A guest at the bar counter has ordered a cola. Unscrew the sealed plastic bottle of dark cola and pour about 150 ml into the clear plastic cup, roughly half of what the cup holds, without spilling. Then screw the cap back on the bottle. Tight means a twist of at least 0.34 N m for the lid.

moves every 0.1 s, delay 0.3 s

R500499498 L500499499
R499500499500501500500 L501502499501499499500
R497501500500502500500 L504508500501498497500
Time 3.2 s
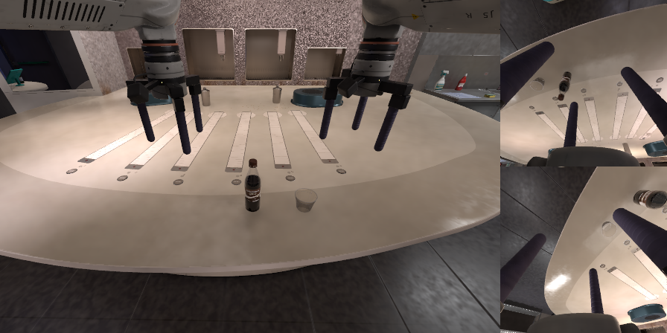C533 R559551360500600500400500501116e587498266 L458551358500600500400500501116e421495266

R493503502500505500500 L508517501502496494500
R489505505500508500500 L514529503504493491500
R486507507500511500500 L518537506505490488500e476508505
R484508507501512500500 L522543507506487484500e459518512
R483509508501513500500 L523546508506485481500e451526516
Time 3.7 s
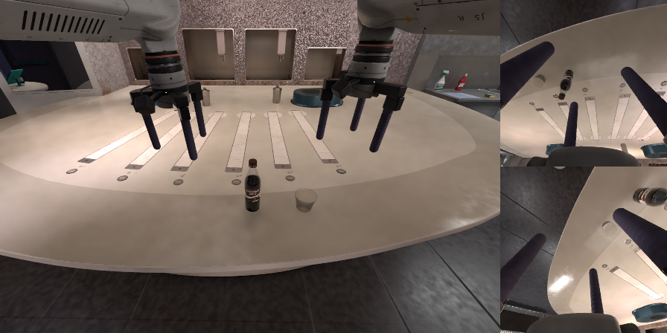C532 R557552362500600500400500507116e585498267 L461557359506600503400507496116e419495266

R482509508500513500500 L524545509506483480500e451531518
R483509508500513500500 L524542509505482479500e454534518
R485509508500513500500 L523538509504481478500e458536517
R485509507500514500500 L521534509503480478500e464536516
R485509507501514500492 L519530509502480479500e471534514
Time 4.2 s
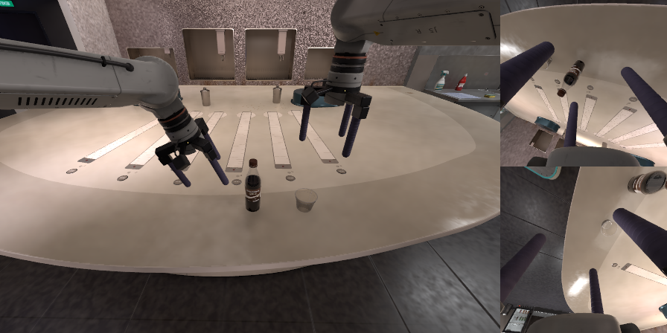C533 R548557367500600500405500531116e577498271 L474582364534592518412538472116e400505271

R485508507501513500500 L516527509502480480500e479529513
R485508507500512500500 L515524509501480480500e487521511
R487508507500511500489 L512519508500482482500e498510509
R490507506501509501500 L510514507499485485500e510496507
R492505504501508501500 L509512505499487487500
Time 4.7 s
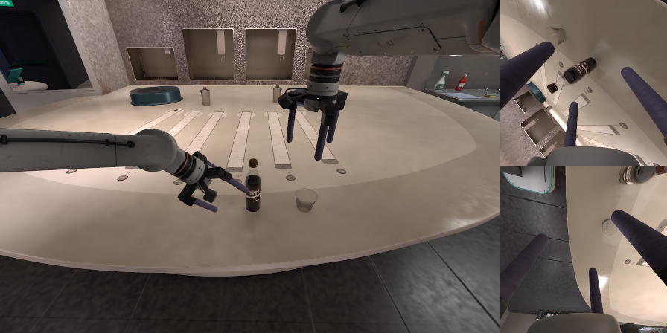C533 R539562371501600500416501554108e567498276 L484600370556574539449567446116e383522278

R493505503500508500490 L509511503500488488500
R492506504500508500500 L508510504499488488500
R490506505501509500500 L506510506498487487500e539482510
R489506506501509500489 L505511507498485486500e532492514
R486508506500511500500 L505512508498483484500
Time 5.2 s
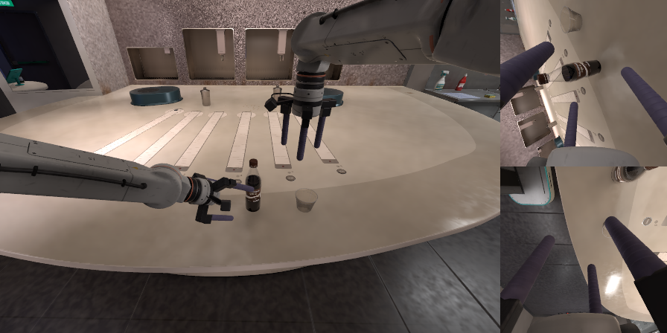C533 R533567375500600499427501568090e561500280 L489608374561559553484575436116e392516281

R485509507500513500491 L505512509498481482500
R485509508500513500500 L505512509497480480500
R485509508500513500493 L505511509497480480500
R484509508501513500500 L505511509497480480500
R484509508501513500496 L504510508497481480500e516520526
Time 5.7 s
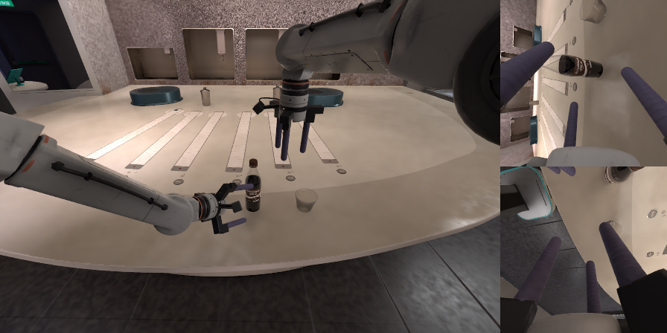C533 R525571379500600500443501582069e553503283 L492615379557543570528569434116e410511288

R484508507501513500500 L503509508497481480500e513521524
R484509507500513501500 L503507508497481479500e511524524
R485509507500513501500 L502507508497481479500e510525523
R486508507501513500500 L501507508497481479500e510525522
R488507506501511500500 L501507508498482479500e510525520
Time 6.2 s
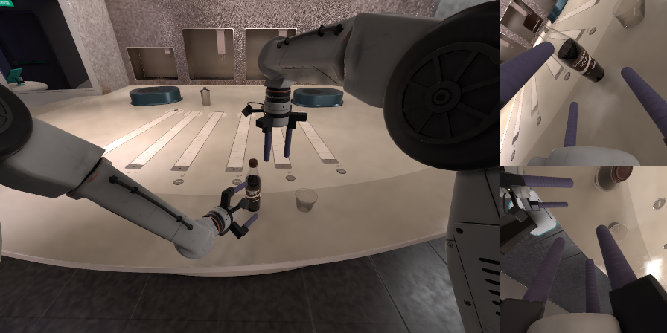C533 R516576384501600500466500594058e544508288 L494621384542529586574544449116e418520301

R491505504500508500500 L501506507498484481500
R495503502500505500500 L501505507498487484500
R497501501501503500500 L501504507499490488500
R499500499 L502504507500494494500
L503503506
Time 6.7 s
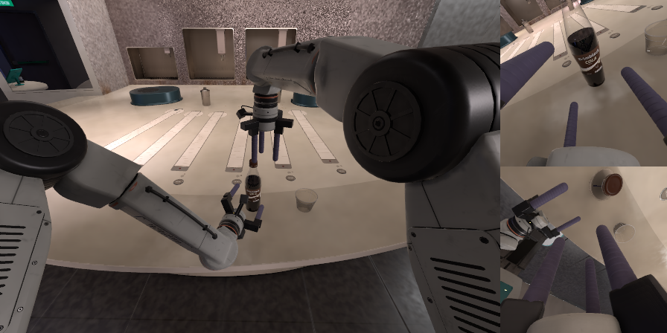C533 R509581388501600499485501599058e538514293 L494626389521522595597508477116e423532311

L502501503
hold
hold
hold
hold
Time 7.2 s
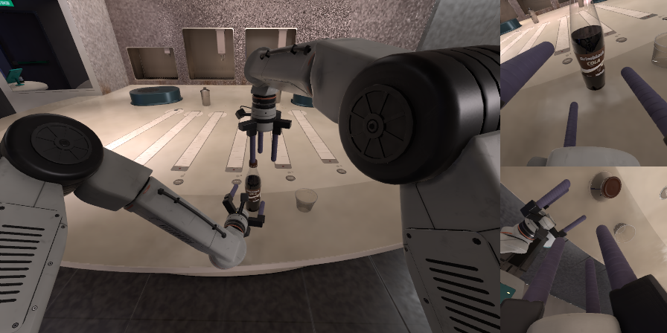C533 R509581388501600500487500599058e537514293 L494628392515521597599500484116e425538315

hold
R502499497 L501498498
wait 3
L501499500
L501501504
L502503510
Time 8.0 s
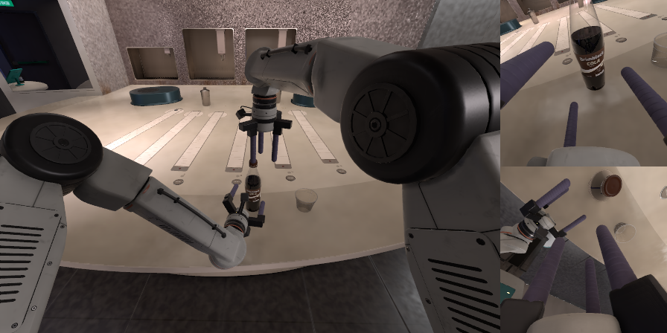C533 R509581388500600500487500599058e537514293 L494627392516521597599500484116e425538315

L504505519
L505506526e504514507
L505506529e504514507
L505506529e503517508
L506505530e504518508
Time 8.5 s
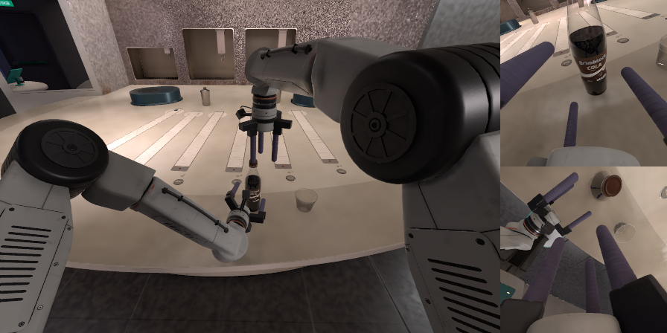C533 R509581388501600500487500599058e538514293 L496629399515521597599500484116e425540316

L506505529e505518508
L506505527e505518507
L505504524e505517506
L503503517e505514505
L502501510500500500479
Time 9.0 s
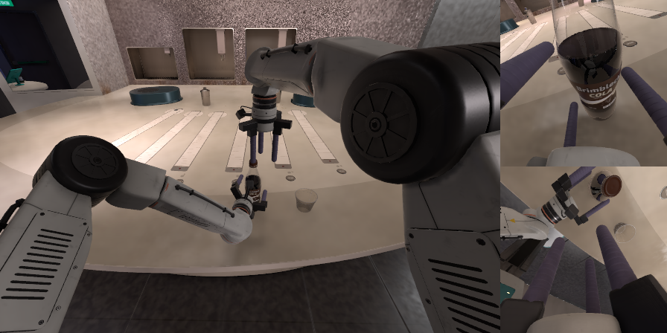C533 R509581388501600500487500599058e537514293 L498633416515521597599500484116e428549320

L503500503
L504499499
hold
hold
L501499499500500500480
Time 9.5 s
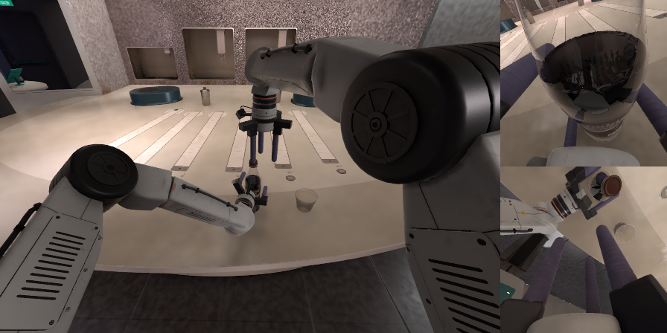C533 R509581388501600500487500599058e537514292 L500635423515521597599500484111e431553322

hold
hold
hold
L500498499
R499500502 L500495499
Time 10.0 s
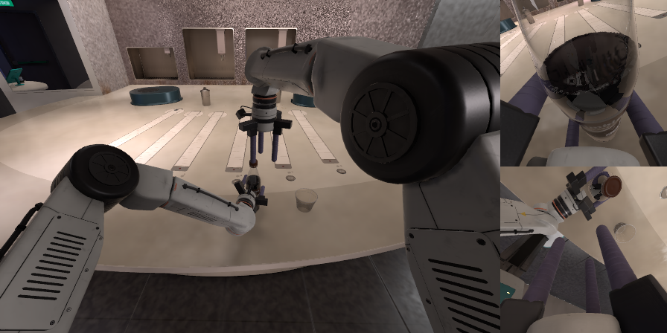C533 R509581388500600500487500599058e538514293 L501635423515521597599500484082e431554322

R498503506 L501492497500500500490
R496508512 L502488492
R495510517 L504488485
R494513518 L506492480
R494514517 L506496479
R496512512 L505497483
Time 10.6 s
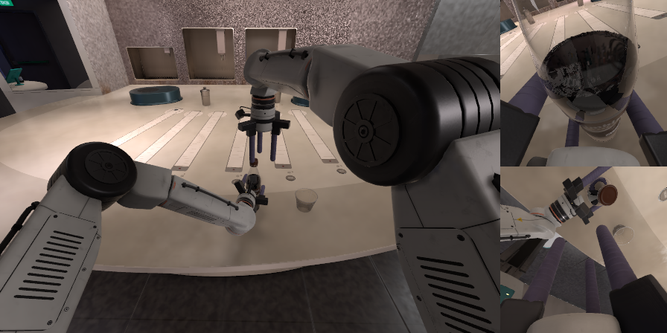C533 R508583392500600500487500599058e537517296 L501633422515521597599501484082e431552321

R498507506 L504498489
R500502501 L502498494
hold
hold
hold
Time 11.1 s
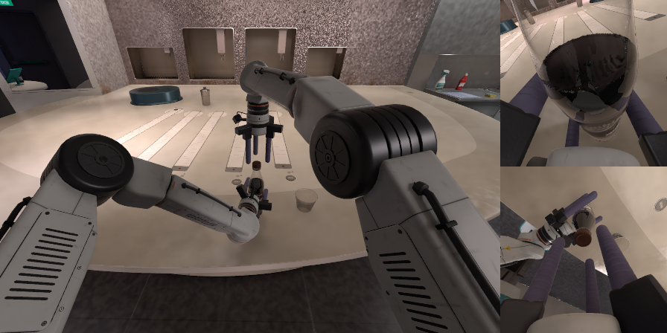C533 R505589400501600500487500599058e535530305 L503631413515521597599500484081e432548319

hold
R501502495500500500496 L501501499
R502505493500500500494 L501504498
R502511494 L500505498
R501516496 L500504498
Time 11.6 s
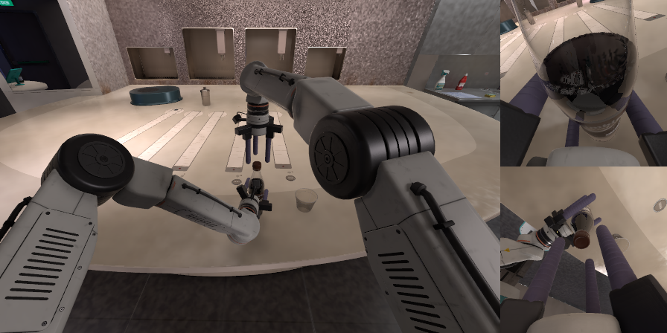C533 R505590400501600500487500599058e535530305 L503631413515521597599500484081e432548320

R501519497 L500503498
R501518498 L500501499
R500512498 L500499499
R500506497
R500502497
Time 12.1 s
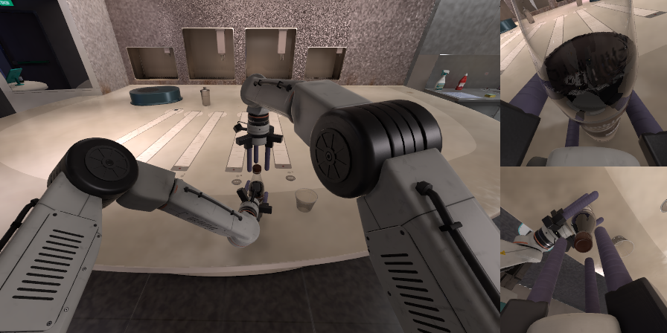C533 R505597399501600500487500599052e535528304 L503634413515521597599500484081e432550320

hold
R501499498
R501499498500500501460
R501499498500500501460
R501499498500500500460
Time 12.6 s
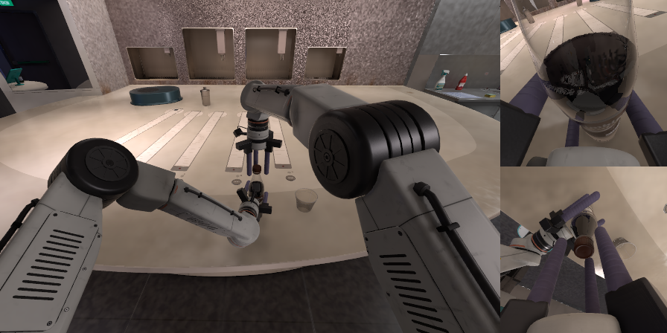C533 R505601399501600500487500599052e534528304 L503635413515521597599500484081e432550321

R501498498500500500460
R500499498500500500490
R500499498500500500490
R501499497500500500490
hold
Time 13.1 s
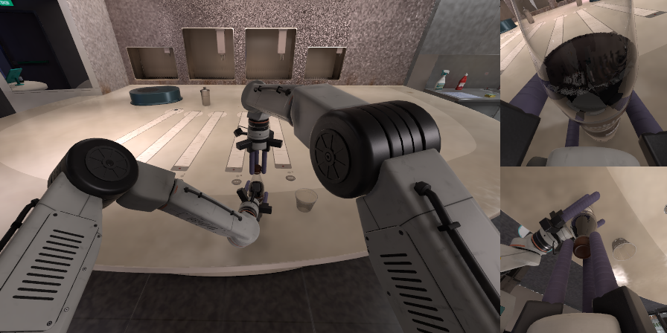C533 R505601399500600500487500599031e535528304 L503635413515521597599501484081e432550320

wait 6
R500499497
hold
hold
R500498497500493500500
R500498497500484500500
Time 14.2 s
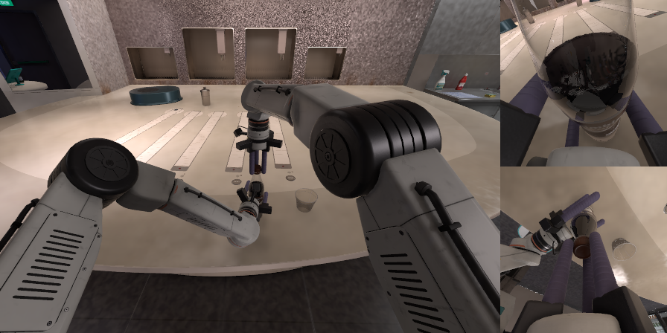C533 R505601399500600500487500599031e534528304 L503635413515521597599500484081e432550320

R501498497500473500500
R501499496499463500500
R501498496499457500500
R501498497499455500500
R501498497499455500500
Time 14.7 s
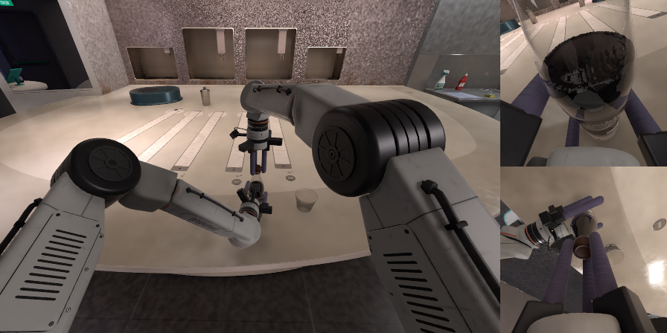C533 R505601399500600501460499592031e535527304 L503634413513520597599501486079e434550321

R501498497499456500500 L501499499498502499506
R501498496499456500500
R501498496499456500500 L500499500
R501498497499455500500
R501498497499455500500e513512511
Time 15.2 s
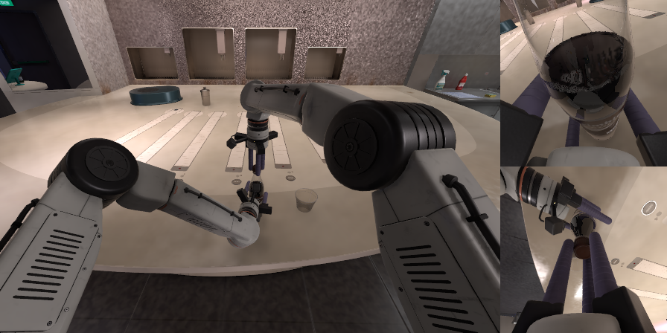C533 R505601399501600501405500532030e540527305 L504635412516520597599500484078e432550320

R501498497499455500500
R502498497498455500500
R501498496498455500500
R501498496499455501500
R501498496499454501500
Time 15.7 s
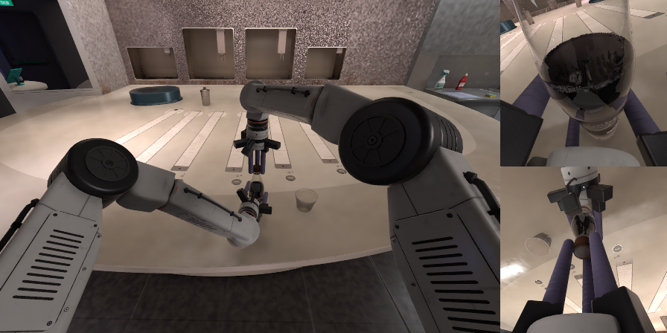C533 R505601399501600501414501449030e546529308 L504635413516520597599500484078e432550320

R501498497499454500500
R501498497499455500500
R501498497499455501500
R501498497499455501500
R501498497499455500500e507517510
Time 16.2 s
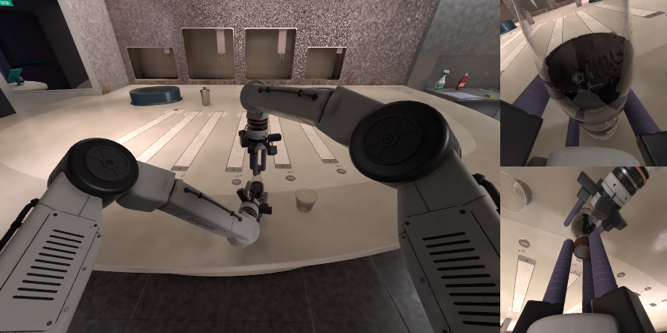C533 R505601399501600501483501402030e551532310 L504635413516521597599501484078e432550320

R501498497499455500500
R502498497498455501500
R502498497498455501500
R501498497499455500500
R501498496499455500500
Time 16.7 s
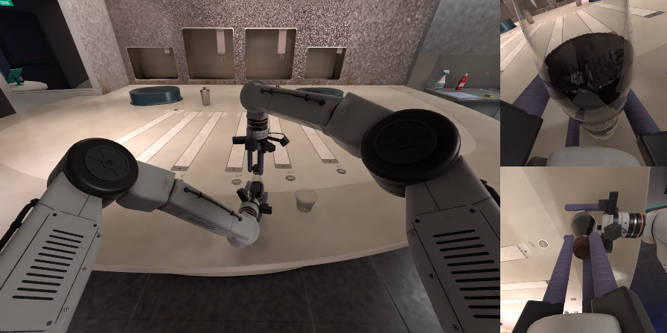C533 R505601399501600501563501422030e556536313 L504635413516521596599501484078e432550320

R501498496499455500500
R501498497499456500500e501517508
R502498497499459500500
R502499497499468500500
R501498497499478500500
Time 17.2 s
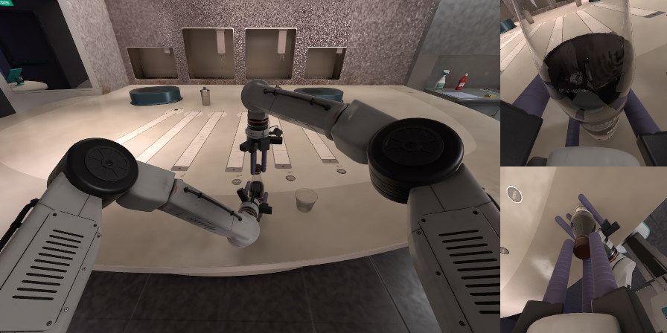C533 R505600399500600501600500497030e560540315 L504635413516521597599500484078e432550320

R501496498499488500500
R501494498
hold
hold
hold
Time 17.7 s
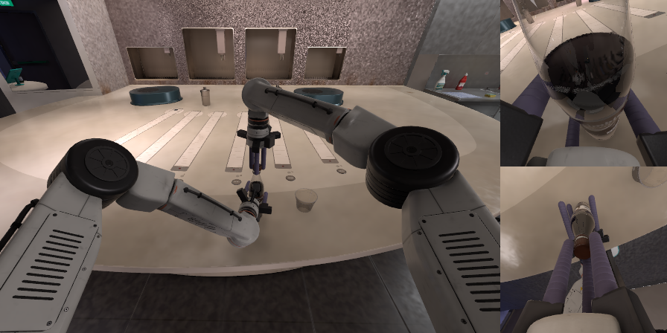C533 R505599399500600500592500540030e561544317 L504635413516521596599500484078e432550320

R501493498
R500486497
R501477495
R502472492 L500497498500500500500
R504472486 L501492498
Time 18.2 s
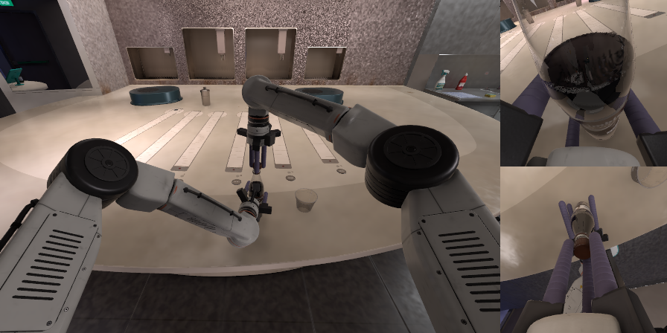C533 R505597399500600500592500540030e560543317 L503635413516521596599500484078e432550320

R506476481 L502486498500500501500e504493498
R507482480 L503484500501499506500
R506489481e513496497 L504485501502499512500
R505494486 L505487502502499516500
R503496491 L506490502501499517500
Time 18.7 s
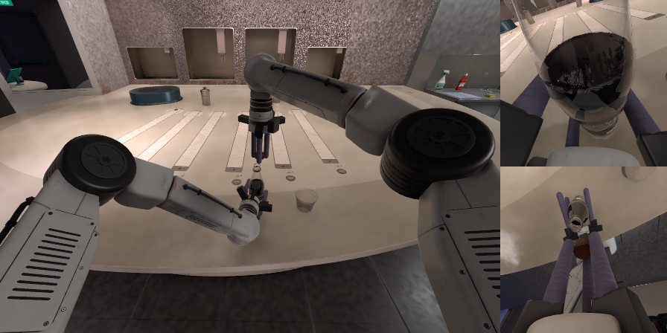C533 R507584393500600500592500540030e563536313 L504632413515521597599502484078e432548320

L507493502501498517500
L507495503501498517500
L508496503501499517500
L509498503500499516500
L509500502500498516500
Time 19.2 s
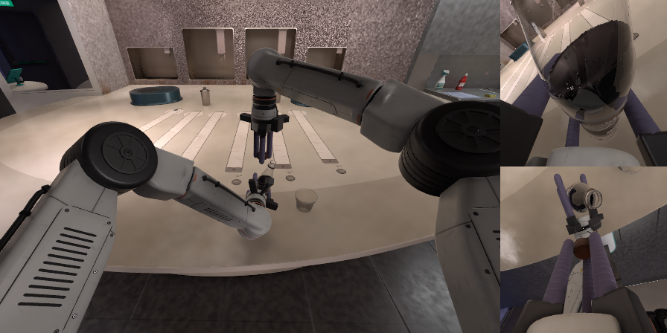C533 R509582388500600500592500540030e569533311 L507627415507521598594533487078e444541317

L509501502500499517500
L509502503499499517500
L508503503499499517500e521511499
L507504502499499517500e516515502
R499499498 L506505502499499517500e509518505
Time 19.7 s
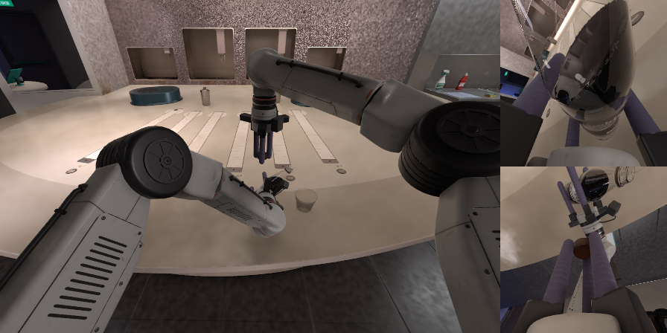C533 R509582388500600500592500540030e569533311 L512628418498521598578561489078e459541315

L505505501498499516500e507520507
L504506500498499516500e506519506
L503505500498499514500e504519506
L501504500498499512500e501517506
L500502499499499510500e500514505
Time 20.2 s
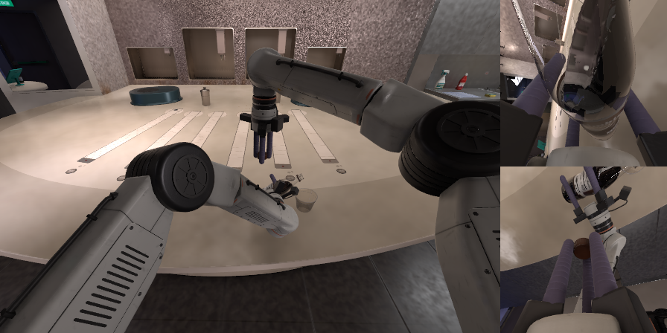C533 R508582388500600500592500540030e569533311 L516631420488521597554583488078e468547315

L499502498499500507500
L499500499499500505500e498510504
L499499499499500503500
hold
L499498498
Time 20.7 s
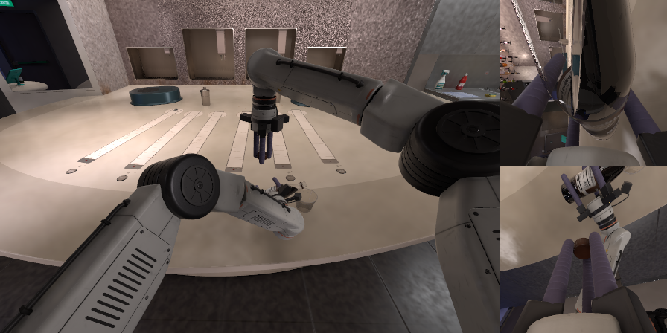C533 R508582388500600500592500540030e569533311 L517634420482521596537592487078e469553316

L499498498500500500500
hold
hold
hold
L499498498
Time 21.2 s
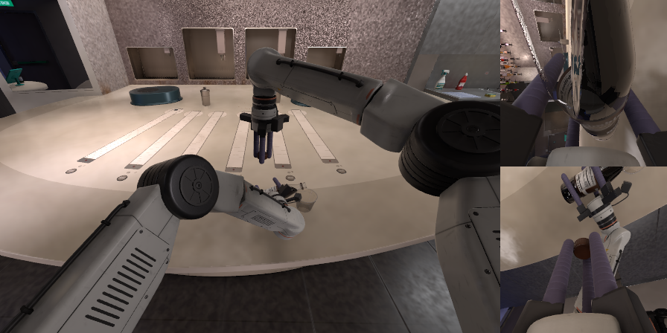C533 R508582388500600500592500540030e569533311 L517635420482521596535593487078e469554317

R498499499 L498498498
hold
hold
hold
hold
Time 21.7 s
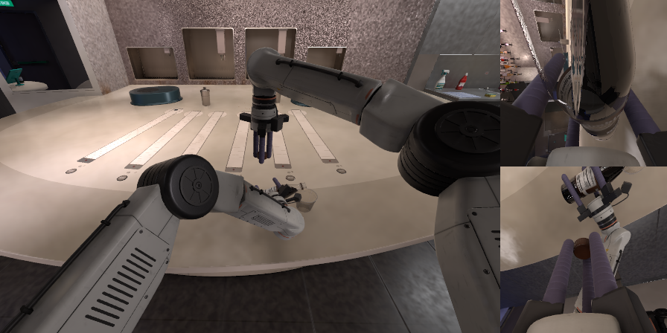C533 R508582388500600500592500540030e568533311 L516635420482521596535593487078e469554317

hold
hold
hold
hold
hold
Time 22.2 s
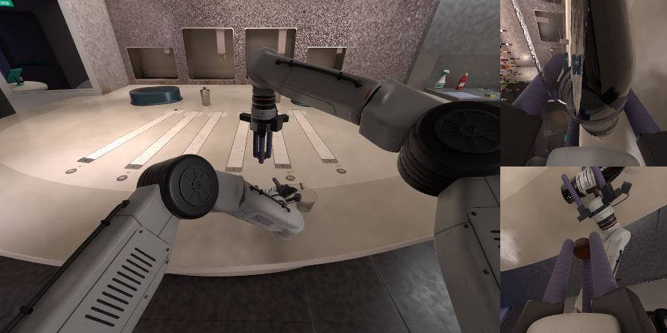C533 R508582388500600500592500540030e568533311 L516635420482521596535593487078e468554317

L498499498499500502500e495507504
L498499499499501505500e492508505
L498499501499502507500e494509505
L498499501498502509500
L498496500498502510500
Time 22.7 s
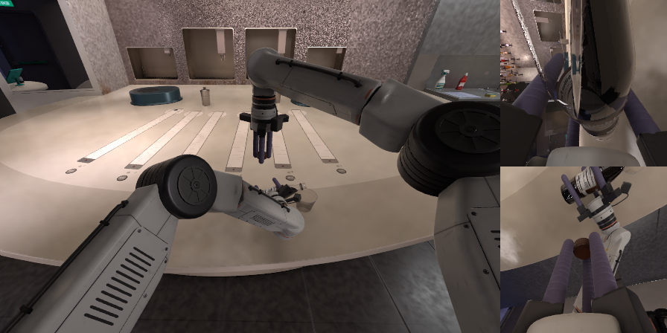C533 R508582388500600500592500540030e568533311 L516635420481521596532593486078e468554317

L499491501498502509500
L499490500498502507500e498501502
L499491500499501505500e494503503
L499494500499501503500e494507505
L499496499e495506504
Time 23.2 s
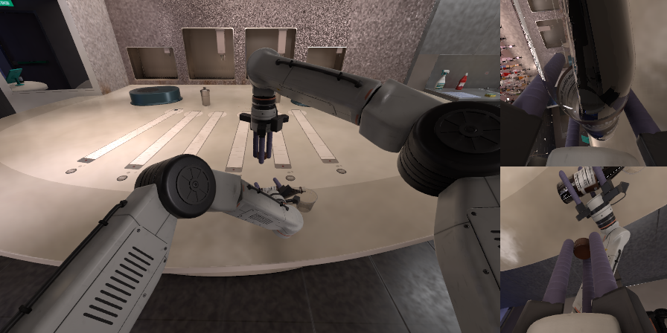C533 R508582388500600500592500540030e568533311 L515634422482521596516597482078e467554318

L499497498500500501500e497506503
Le499505502
L500497499
L500497499499501501500
L499497499
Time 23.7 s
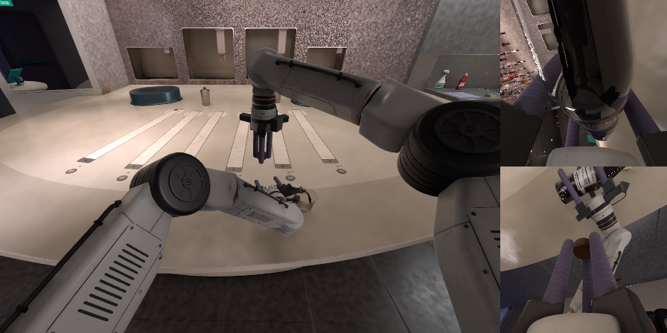C533 R508582388500600500592500540030e568533311 L515632422481521596511598481078e465555318

hold
L499497498
L499497498500500501500
L499496499
hold
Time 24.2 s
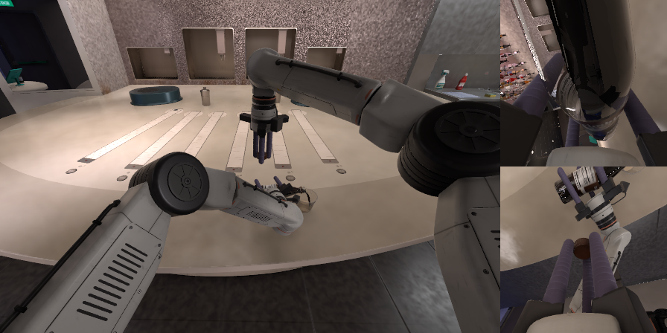C533 R508582388500600500592500540030e568533311 L515632422482521596509598480078e464554319

hold
L500497498500500501500
hold
L500497499
L499497499499500501500
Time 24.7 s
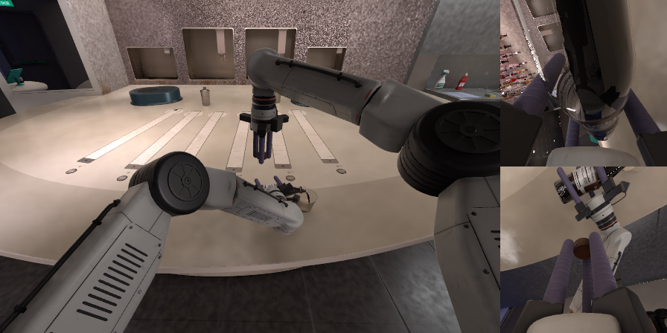C533 R508582388500600500592500540030e568533311 L515631422482521596508598480078e464554318

hold
L499497499
L499497499500501500500
L499497498500501501500
L499497498
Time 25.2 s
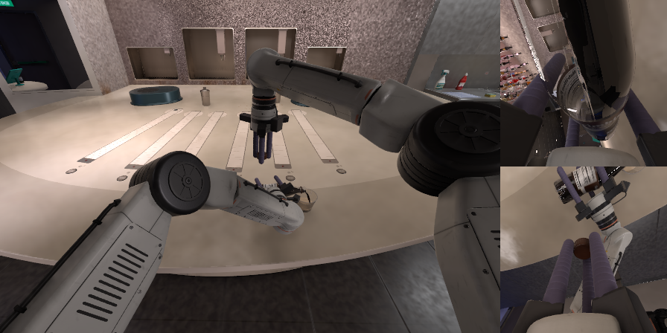C533 R508582388500600500592500540030e568533311 L516631422481521596506598480078e465554318

L500497499
L500497499
L499497498499500501500
L499497498
hold
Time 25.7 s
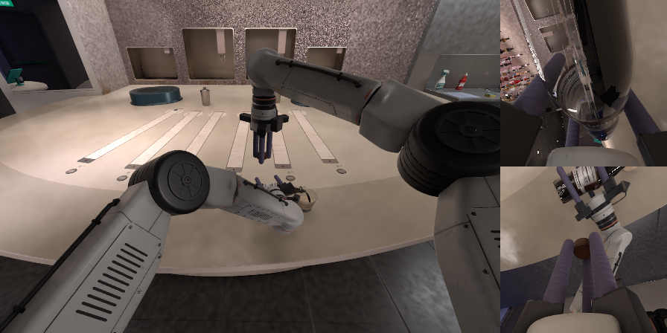C533 R508582388500600500592500540030e568533311 L516630423482521596505598480078e465553318

L499497499500500501500
hold
L500497499
hold
L500497498500500501500
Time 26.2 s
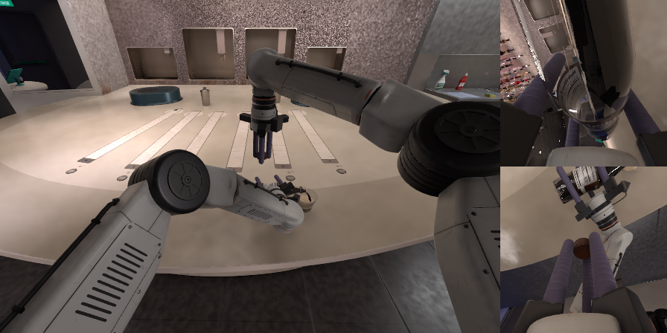C533 R508582388500600500592500540030e568533311 L516629423482521596503598479078e465553318

hold
L499497499
hold
L499497499499501501500
hold
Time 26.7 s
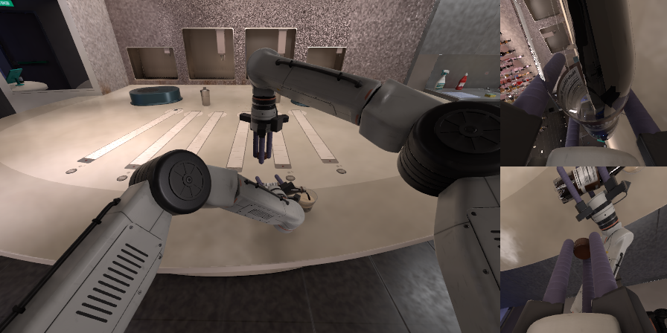C533 R508582388500600500592500540030e568533311 L516629422481520596502598480078e465553318

hold
hold
hold
L499500498500499498500
L499503497501499495500
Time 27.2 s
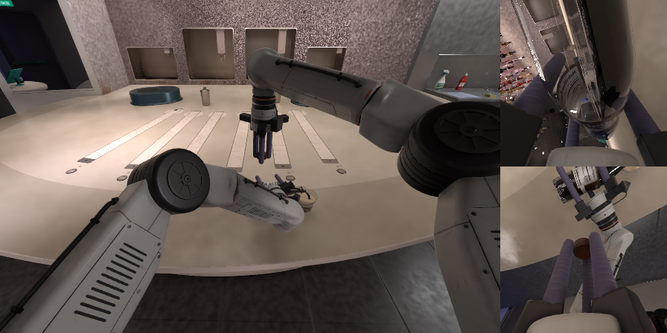C533 R508582388500600500592500540030e568533311 L516629423482521596501598479078e465552318

L498508496502498492500
L498511496502498490500
L499510496502498489500
L499509496502498489500
L500504495502497489500
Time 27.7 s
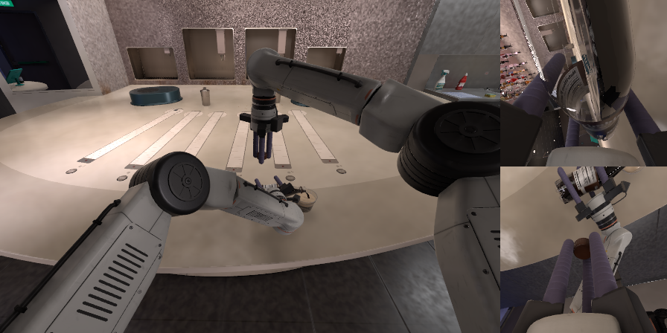C533 R508582388500600500592500540030e568533311 L516632422482521596510598481078e464554318

L501499496502497490500
L501497496501498492500
L500496497501499494500
L500496498
L500497498500500499500
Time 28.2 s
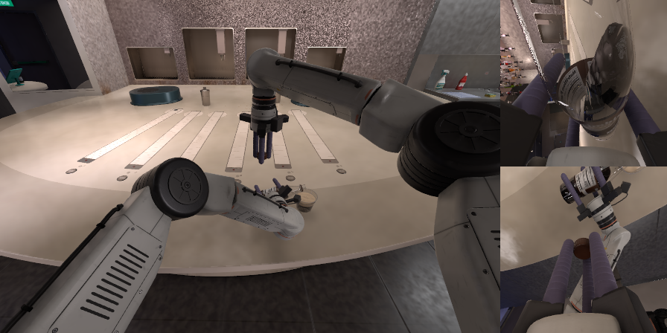C533 R508582388500600500592500540030e568533311 L516635420481521596531594486078e463558320

hold
hold
hold
hold
hold
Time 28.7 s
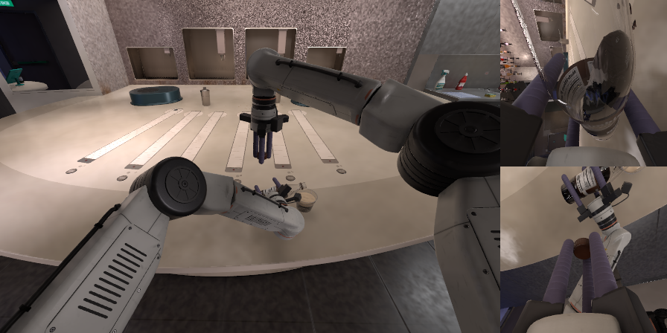C533 R508582388500600500592500540030e568533311 L516635420482521596535593487078e462558320

hold
hold
hold
hold
hold
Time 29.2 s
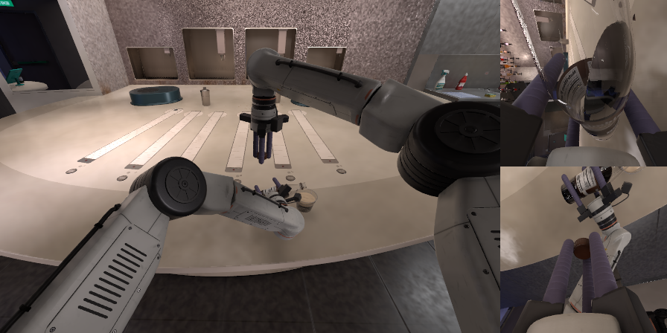C533 R508582388500600500592500540030e568533311 L516635420482521596535593486078e462558320

L499497499500500498500
L499495499501500494500
L498493498502501489500
L497491497502501485500
L495489497502501483500
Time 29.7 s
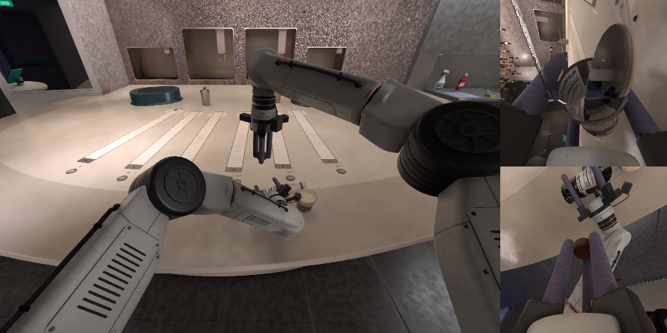C533 R508582388500600500592500540030e568533311 L516634420482521596537592487078e462558320

L494489497502501482500
L493490495502502482500
L491491495502502482500
L491491495501501482500
L490493494500501482500
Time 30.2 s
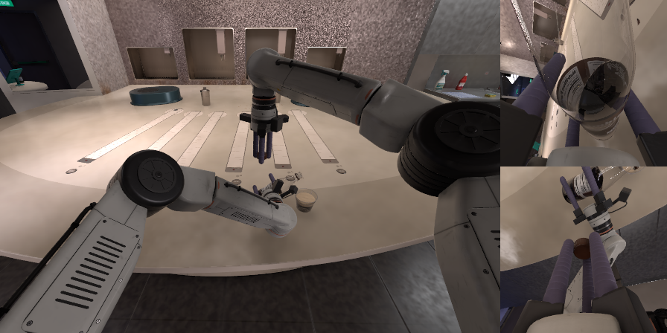C533 R508582388500600500592500540030e568533311 L515630419490522597561579489078e452556322

L490494493500502482500
L490495494500502482500
L490497494500501482500
L490499494500501482500
L491501494499501482500
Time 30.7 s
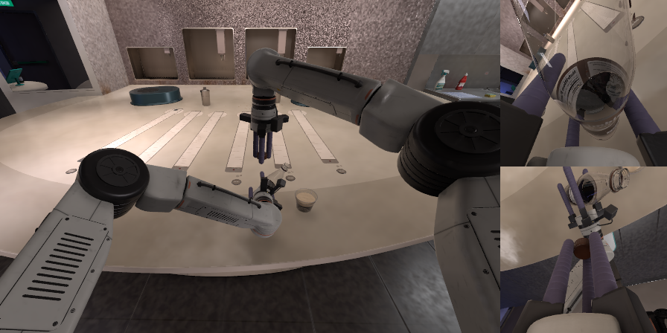C533 R508582388500600500592500540030e568533311 L510627416501522598586550488078e435556323

L492503495498501481500
R499500501 L493505495498502482500
R498501505 L494508495499502483500
R496504510 L496512496499501488500
R495508515 L498512498499500493500
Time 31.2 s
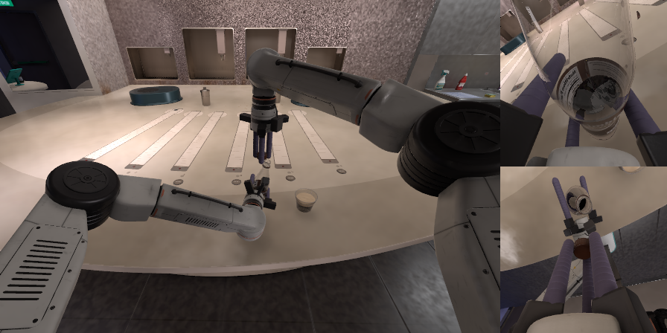C533 R508582388500600500592500540030e569533311 L505628414511522597598516486078e420563322

R495514516 L499509499
R496519515 L499506498
R497520510
R498519504
R500514500
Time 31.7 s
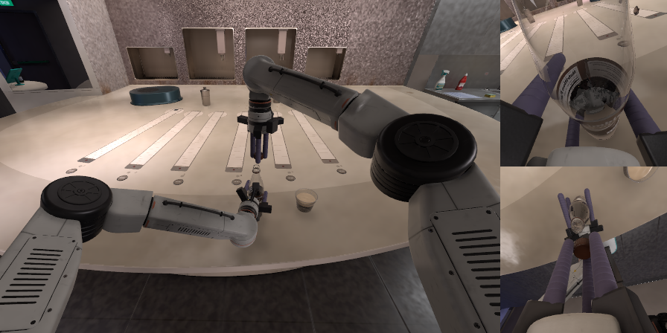C533 R506587396500600499592500540030e561538314 L503634413515521597599500484078e414571321

R501507498
R501503498
hold
hold
hold
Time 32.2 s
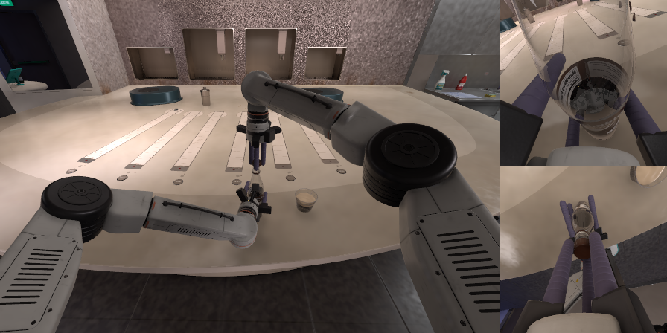C533 R505595399500600500592500540030e559542316 L503635413515521597599500484078e413572322

hold
hold
hold
R502498497
hold
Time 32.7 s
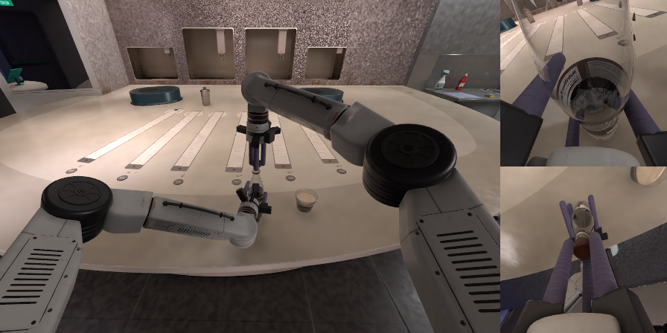C533 R505596399500600500592500540030e559543317 L503635413515521597599500484078e414572322

hold
hold
R499502498
R498505497
R498506497
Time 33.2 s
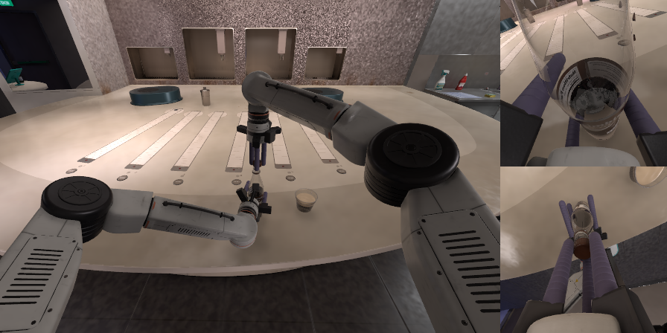C533 R505595399500600500592500540030e560542316 L503635413515521597599500484078e413572322

R500504498
R501502499
R501501499
R501501499
R501501500
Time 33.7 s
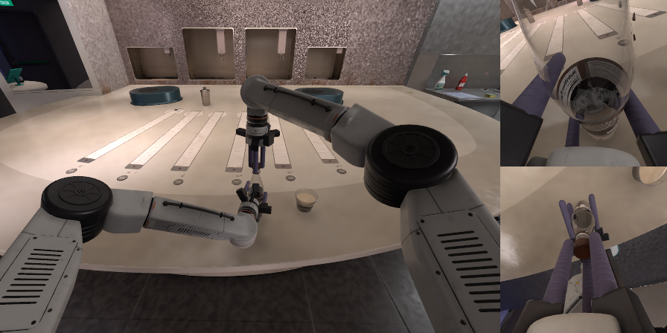C533 R504598398500600500592500540030e560543317 L503635413515521597599500484078e414572322

hold
R501501499
R500502498
R500503496
R500503496
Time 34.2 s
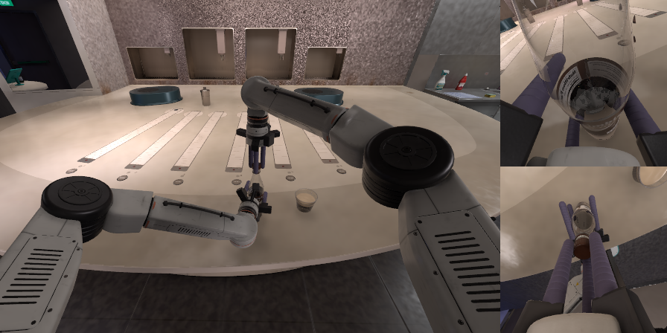C533 R505599399500600499592500540030e559544317 L503635413515521597599500484078e414571322

R500502497
hold
hold
hold
R501500497500513501500
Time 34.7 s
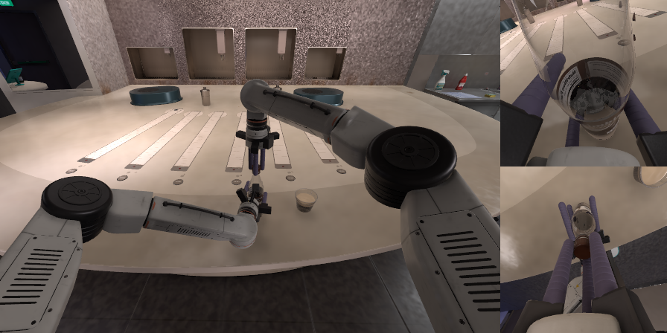C533 R504600399500600500592500540030e560544317 L503635413515521597599500484078e413572322

R501499497500528501500e494501501 L501498499
R500499497499538500500
R500499497499542500500
R500499497500544500500
R500500497500545500500
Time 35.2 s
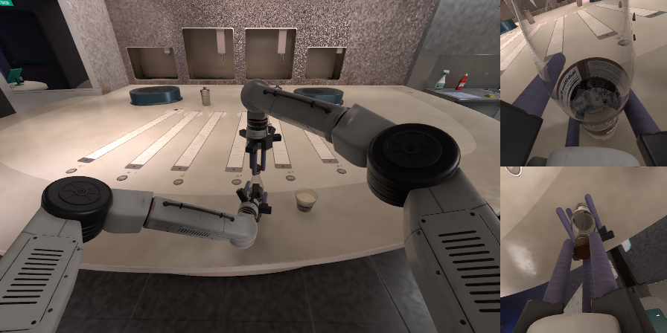C533 R505600399500600500599500513030e560542317 L503634413515521597599501484078e413571322

R501500497499545500500e490500500
R501499497499544500500
R501500497499544500500
R500500497499544500500
R500499497499545500500
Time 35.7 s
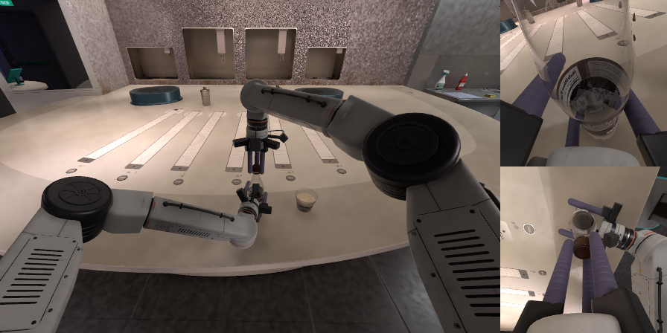C533 R504601399500600501575501434030e557538314 L503635413515521597599500484078e414572322

R500499497499545500500
R501500497499544500500
R501500496498544500500e489504501
R501499496498545500500e489505502
R501499497499545500500e488504501
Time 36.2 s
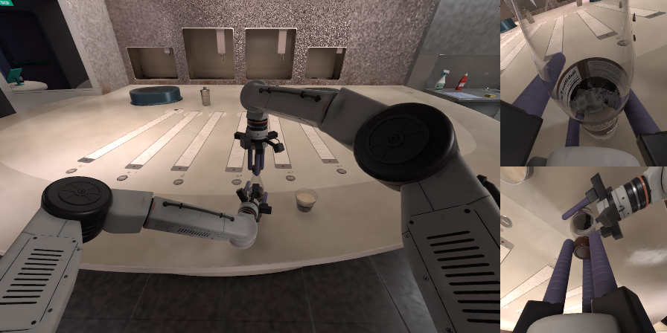C533 R504601399500600501498501400030e553533311 L503635413516521597599500484078e414572322

R500500497499544500500
R500500496499544500500
R500499496499544500500
R500499496499545500500
R500500497499545500500
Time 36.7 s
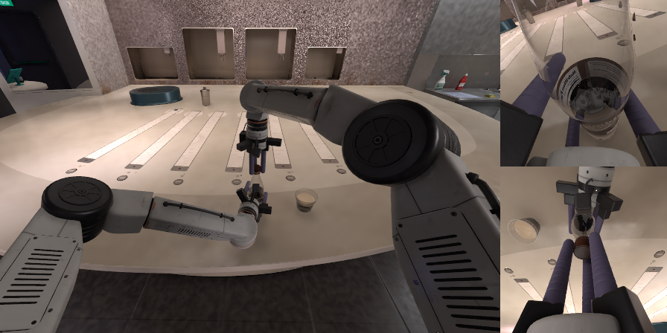C533 R504601399500600501423501436030e548530309 L503635413515521597599500484078e414572322

R500500497499544500500
R501499496499544500500
R501499496499544500500 L500498499500500500500
R500499496499544500500
R500499496499543500500
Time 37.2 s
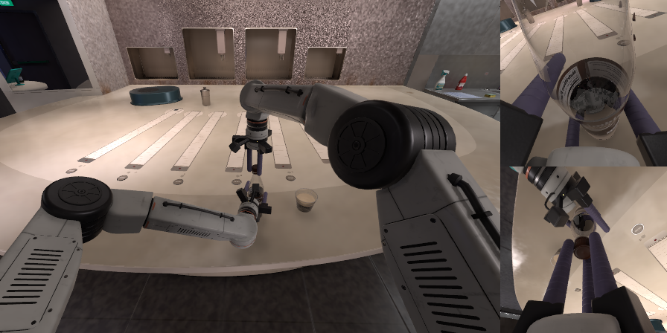C533 R504601399500600501401500516030e542528307 L503635413516521597599500484078e414572322

R501500496499540500500
R501500496499536500500
R501500497498529500500
R501499497498522500500
R501499496499515500500
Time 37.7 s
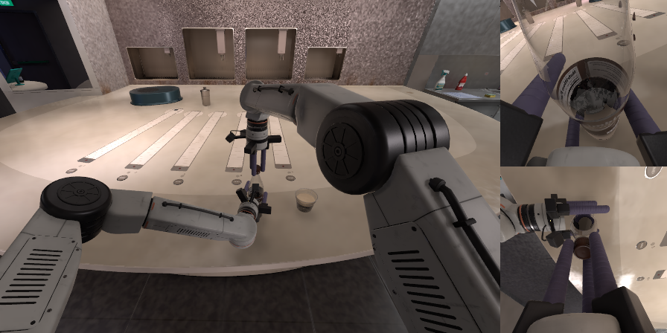C533 R504601399500600501443499582030e537527304 L503635413516521596599500483078e413572322

R501499496499511500500
R501499496499509500500
hold
hold
R502500498499504500528
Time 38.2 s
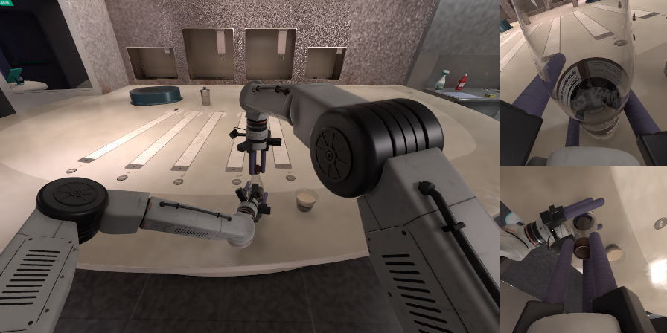C533 R504601399500600501470499595030e535527304 L504635412519521596598500480078e412572321

hold
R501499497
hold
hold
R501495497
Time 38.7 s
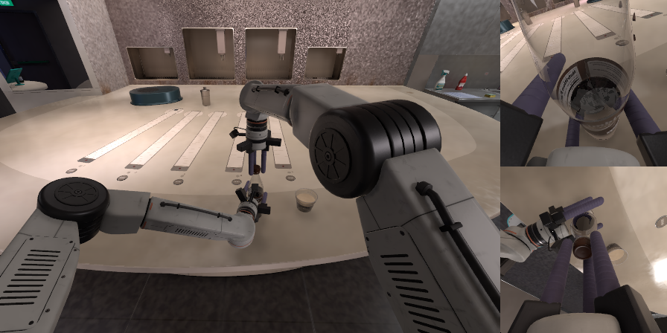C533 R504601399500600501471499596034e534528304 L503635413518521596598500482078e412572321

R501489497
R502480495
R503471492
R505467486 L501496499
R507468479 L501493499
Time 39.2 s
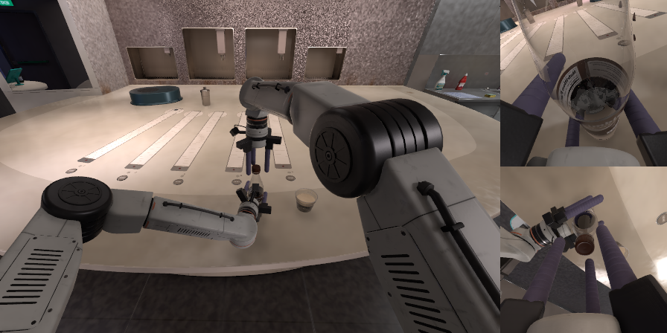C533 R504598398500600500474500597058e534527303 L503635413515521597599500484078e414572322

R509471473e510478483 L499490503
R510475470e511477481 L497489510
R509481472e508480482 L496492517
R508486477499500500500e505486486 L495497519
R506491484 L496500516
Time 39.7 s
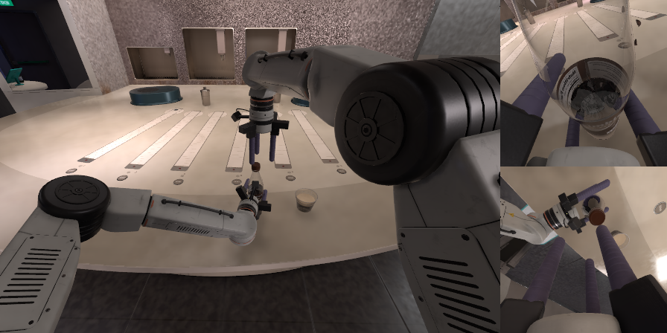C533 R508582389500600501474499597058e537516295 L503632415515521597599500484078e413571322

R504494489 L497499510
R502496493 L499498504
hold
hold
hold
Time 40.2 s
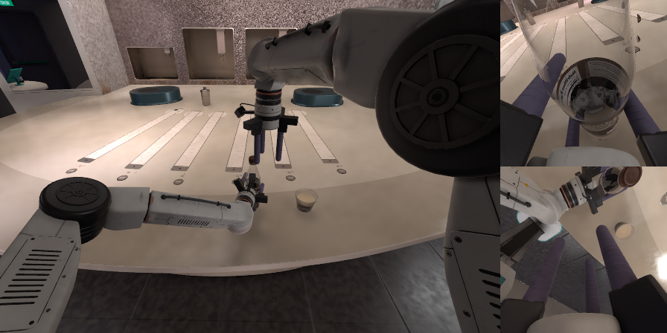C533 R511576380500600500474500597058e540507285 L500631423515521597599500484078e413572321

hold
hold
hold
L502498499
hold
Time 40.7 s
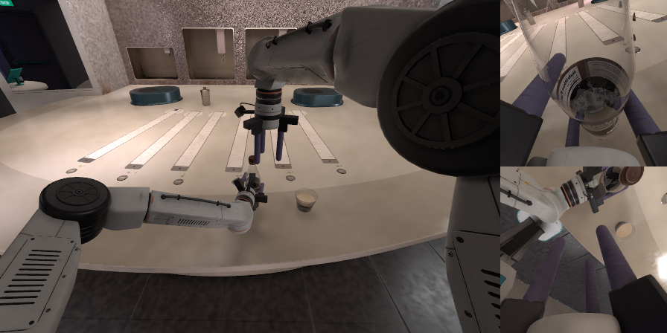C533 R511576380500600500474500597058e540506285 L500631423515521597599500484078e413572322

hold
hold
L500501498
L500504498
L500506499
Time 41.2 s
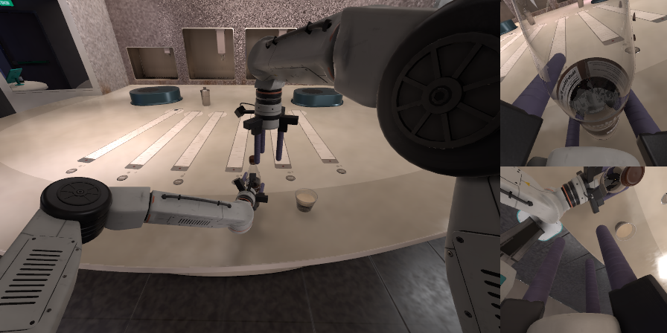C533 R511576380500600500474500597058e540506285 L501631423515521597599500484078e413572322

L500505499
L501502498
L501501498500500500526
hold
hold
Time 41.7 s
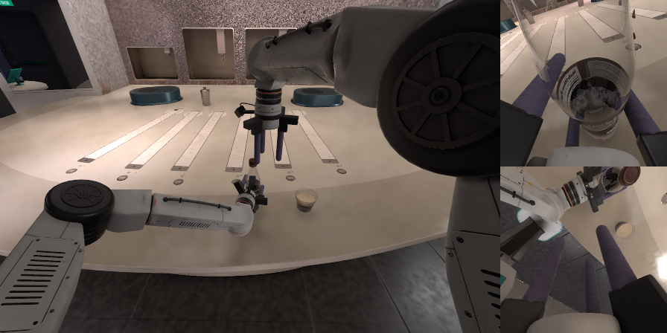C533 R511576380500600500474500597058e540506285 L500634423515521597599500484078e414574322

hold
L500499499500500500511
L499499499
L497499499
L497498494
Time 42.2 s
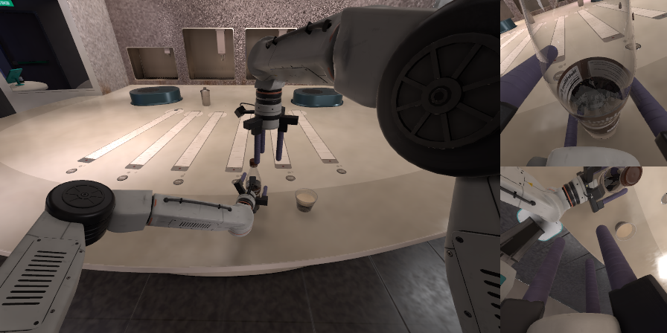C533 R511576380500600500474500597058e540507285 L501635423515521597599500484110e414574322

L497496488
L497494478
L496492469
L494489461
L493486457
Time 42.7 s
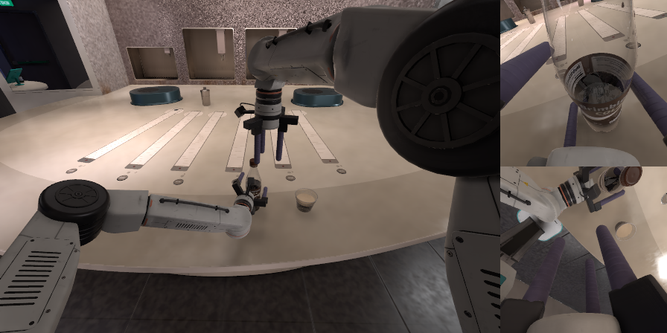C533 R511576380500600500474500597058e540507285 L499634420516521597599500484115e412573321

L493485457
L494484459
L495485465e491483493
L496487473
L498490482
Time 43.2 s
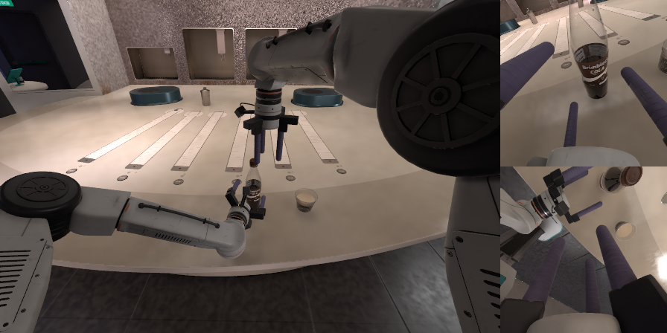C533 R511576380500600500474500597058e541507285 L495627398516521596599500484115e403566318

L499494489
L500496495
hold
L501499499
hold
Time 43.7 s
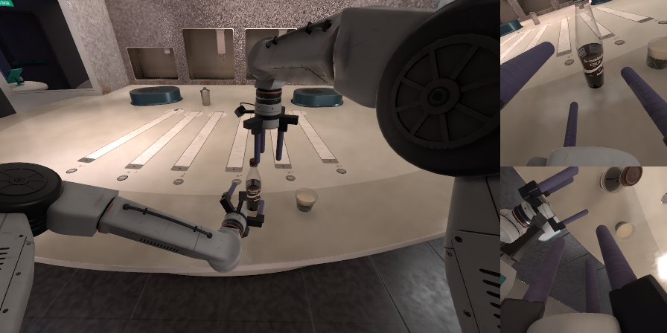C533 R511576380500600500474500597058e541507285 L493622388516521597599500484115e400559315

hold
hold
hold
hold
hold
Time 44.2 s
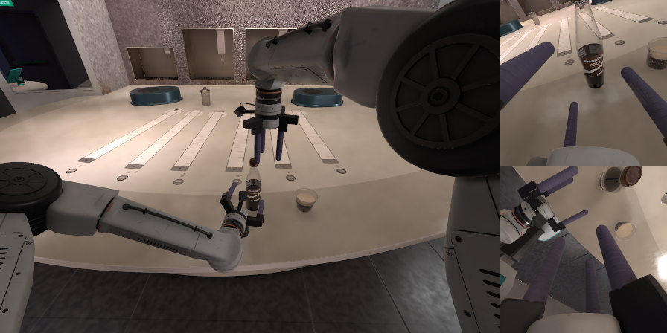C533 R511576380500600500474500597058e541507285 L494622388515521597599500484115e400559315

hold
hold
hold
hold
hold
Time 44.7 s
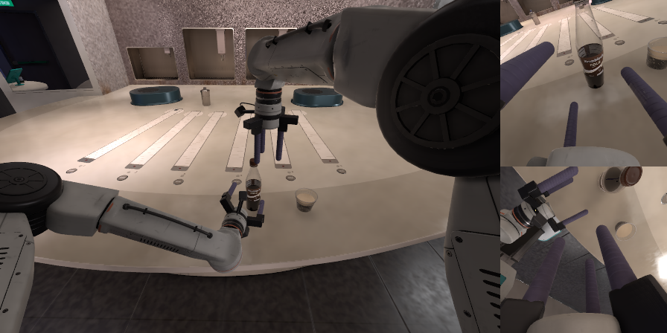C533 R511576380500600500474500597058e541507285 L494622388515521597599500484115e400559315

hold
hold
hold
hold
hold
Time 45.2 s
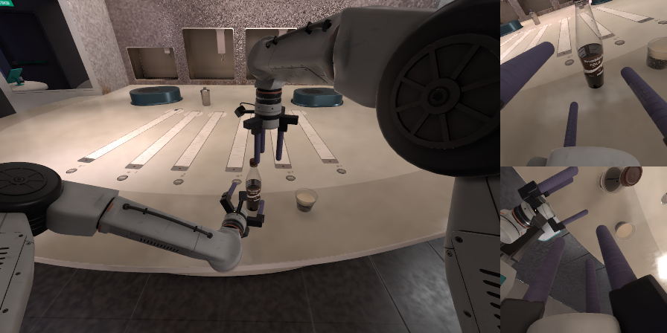C533 R511576380500600500474500597058e541507285 L494622388515521597599500484115e400559315

done
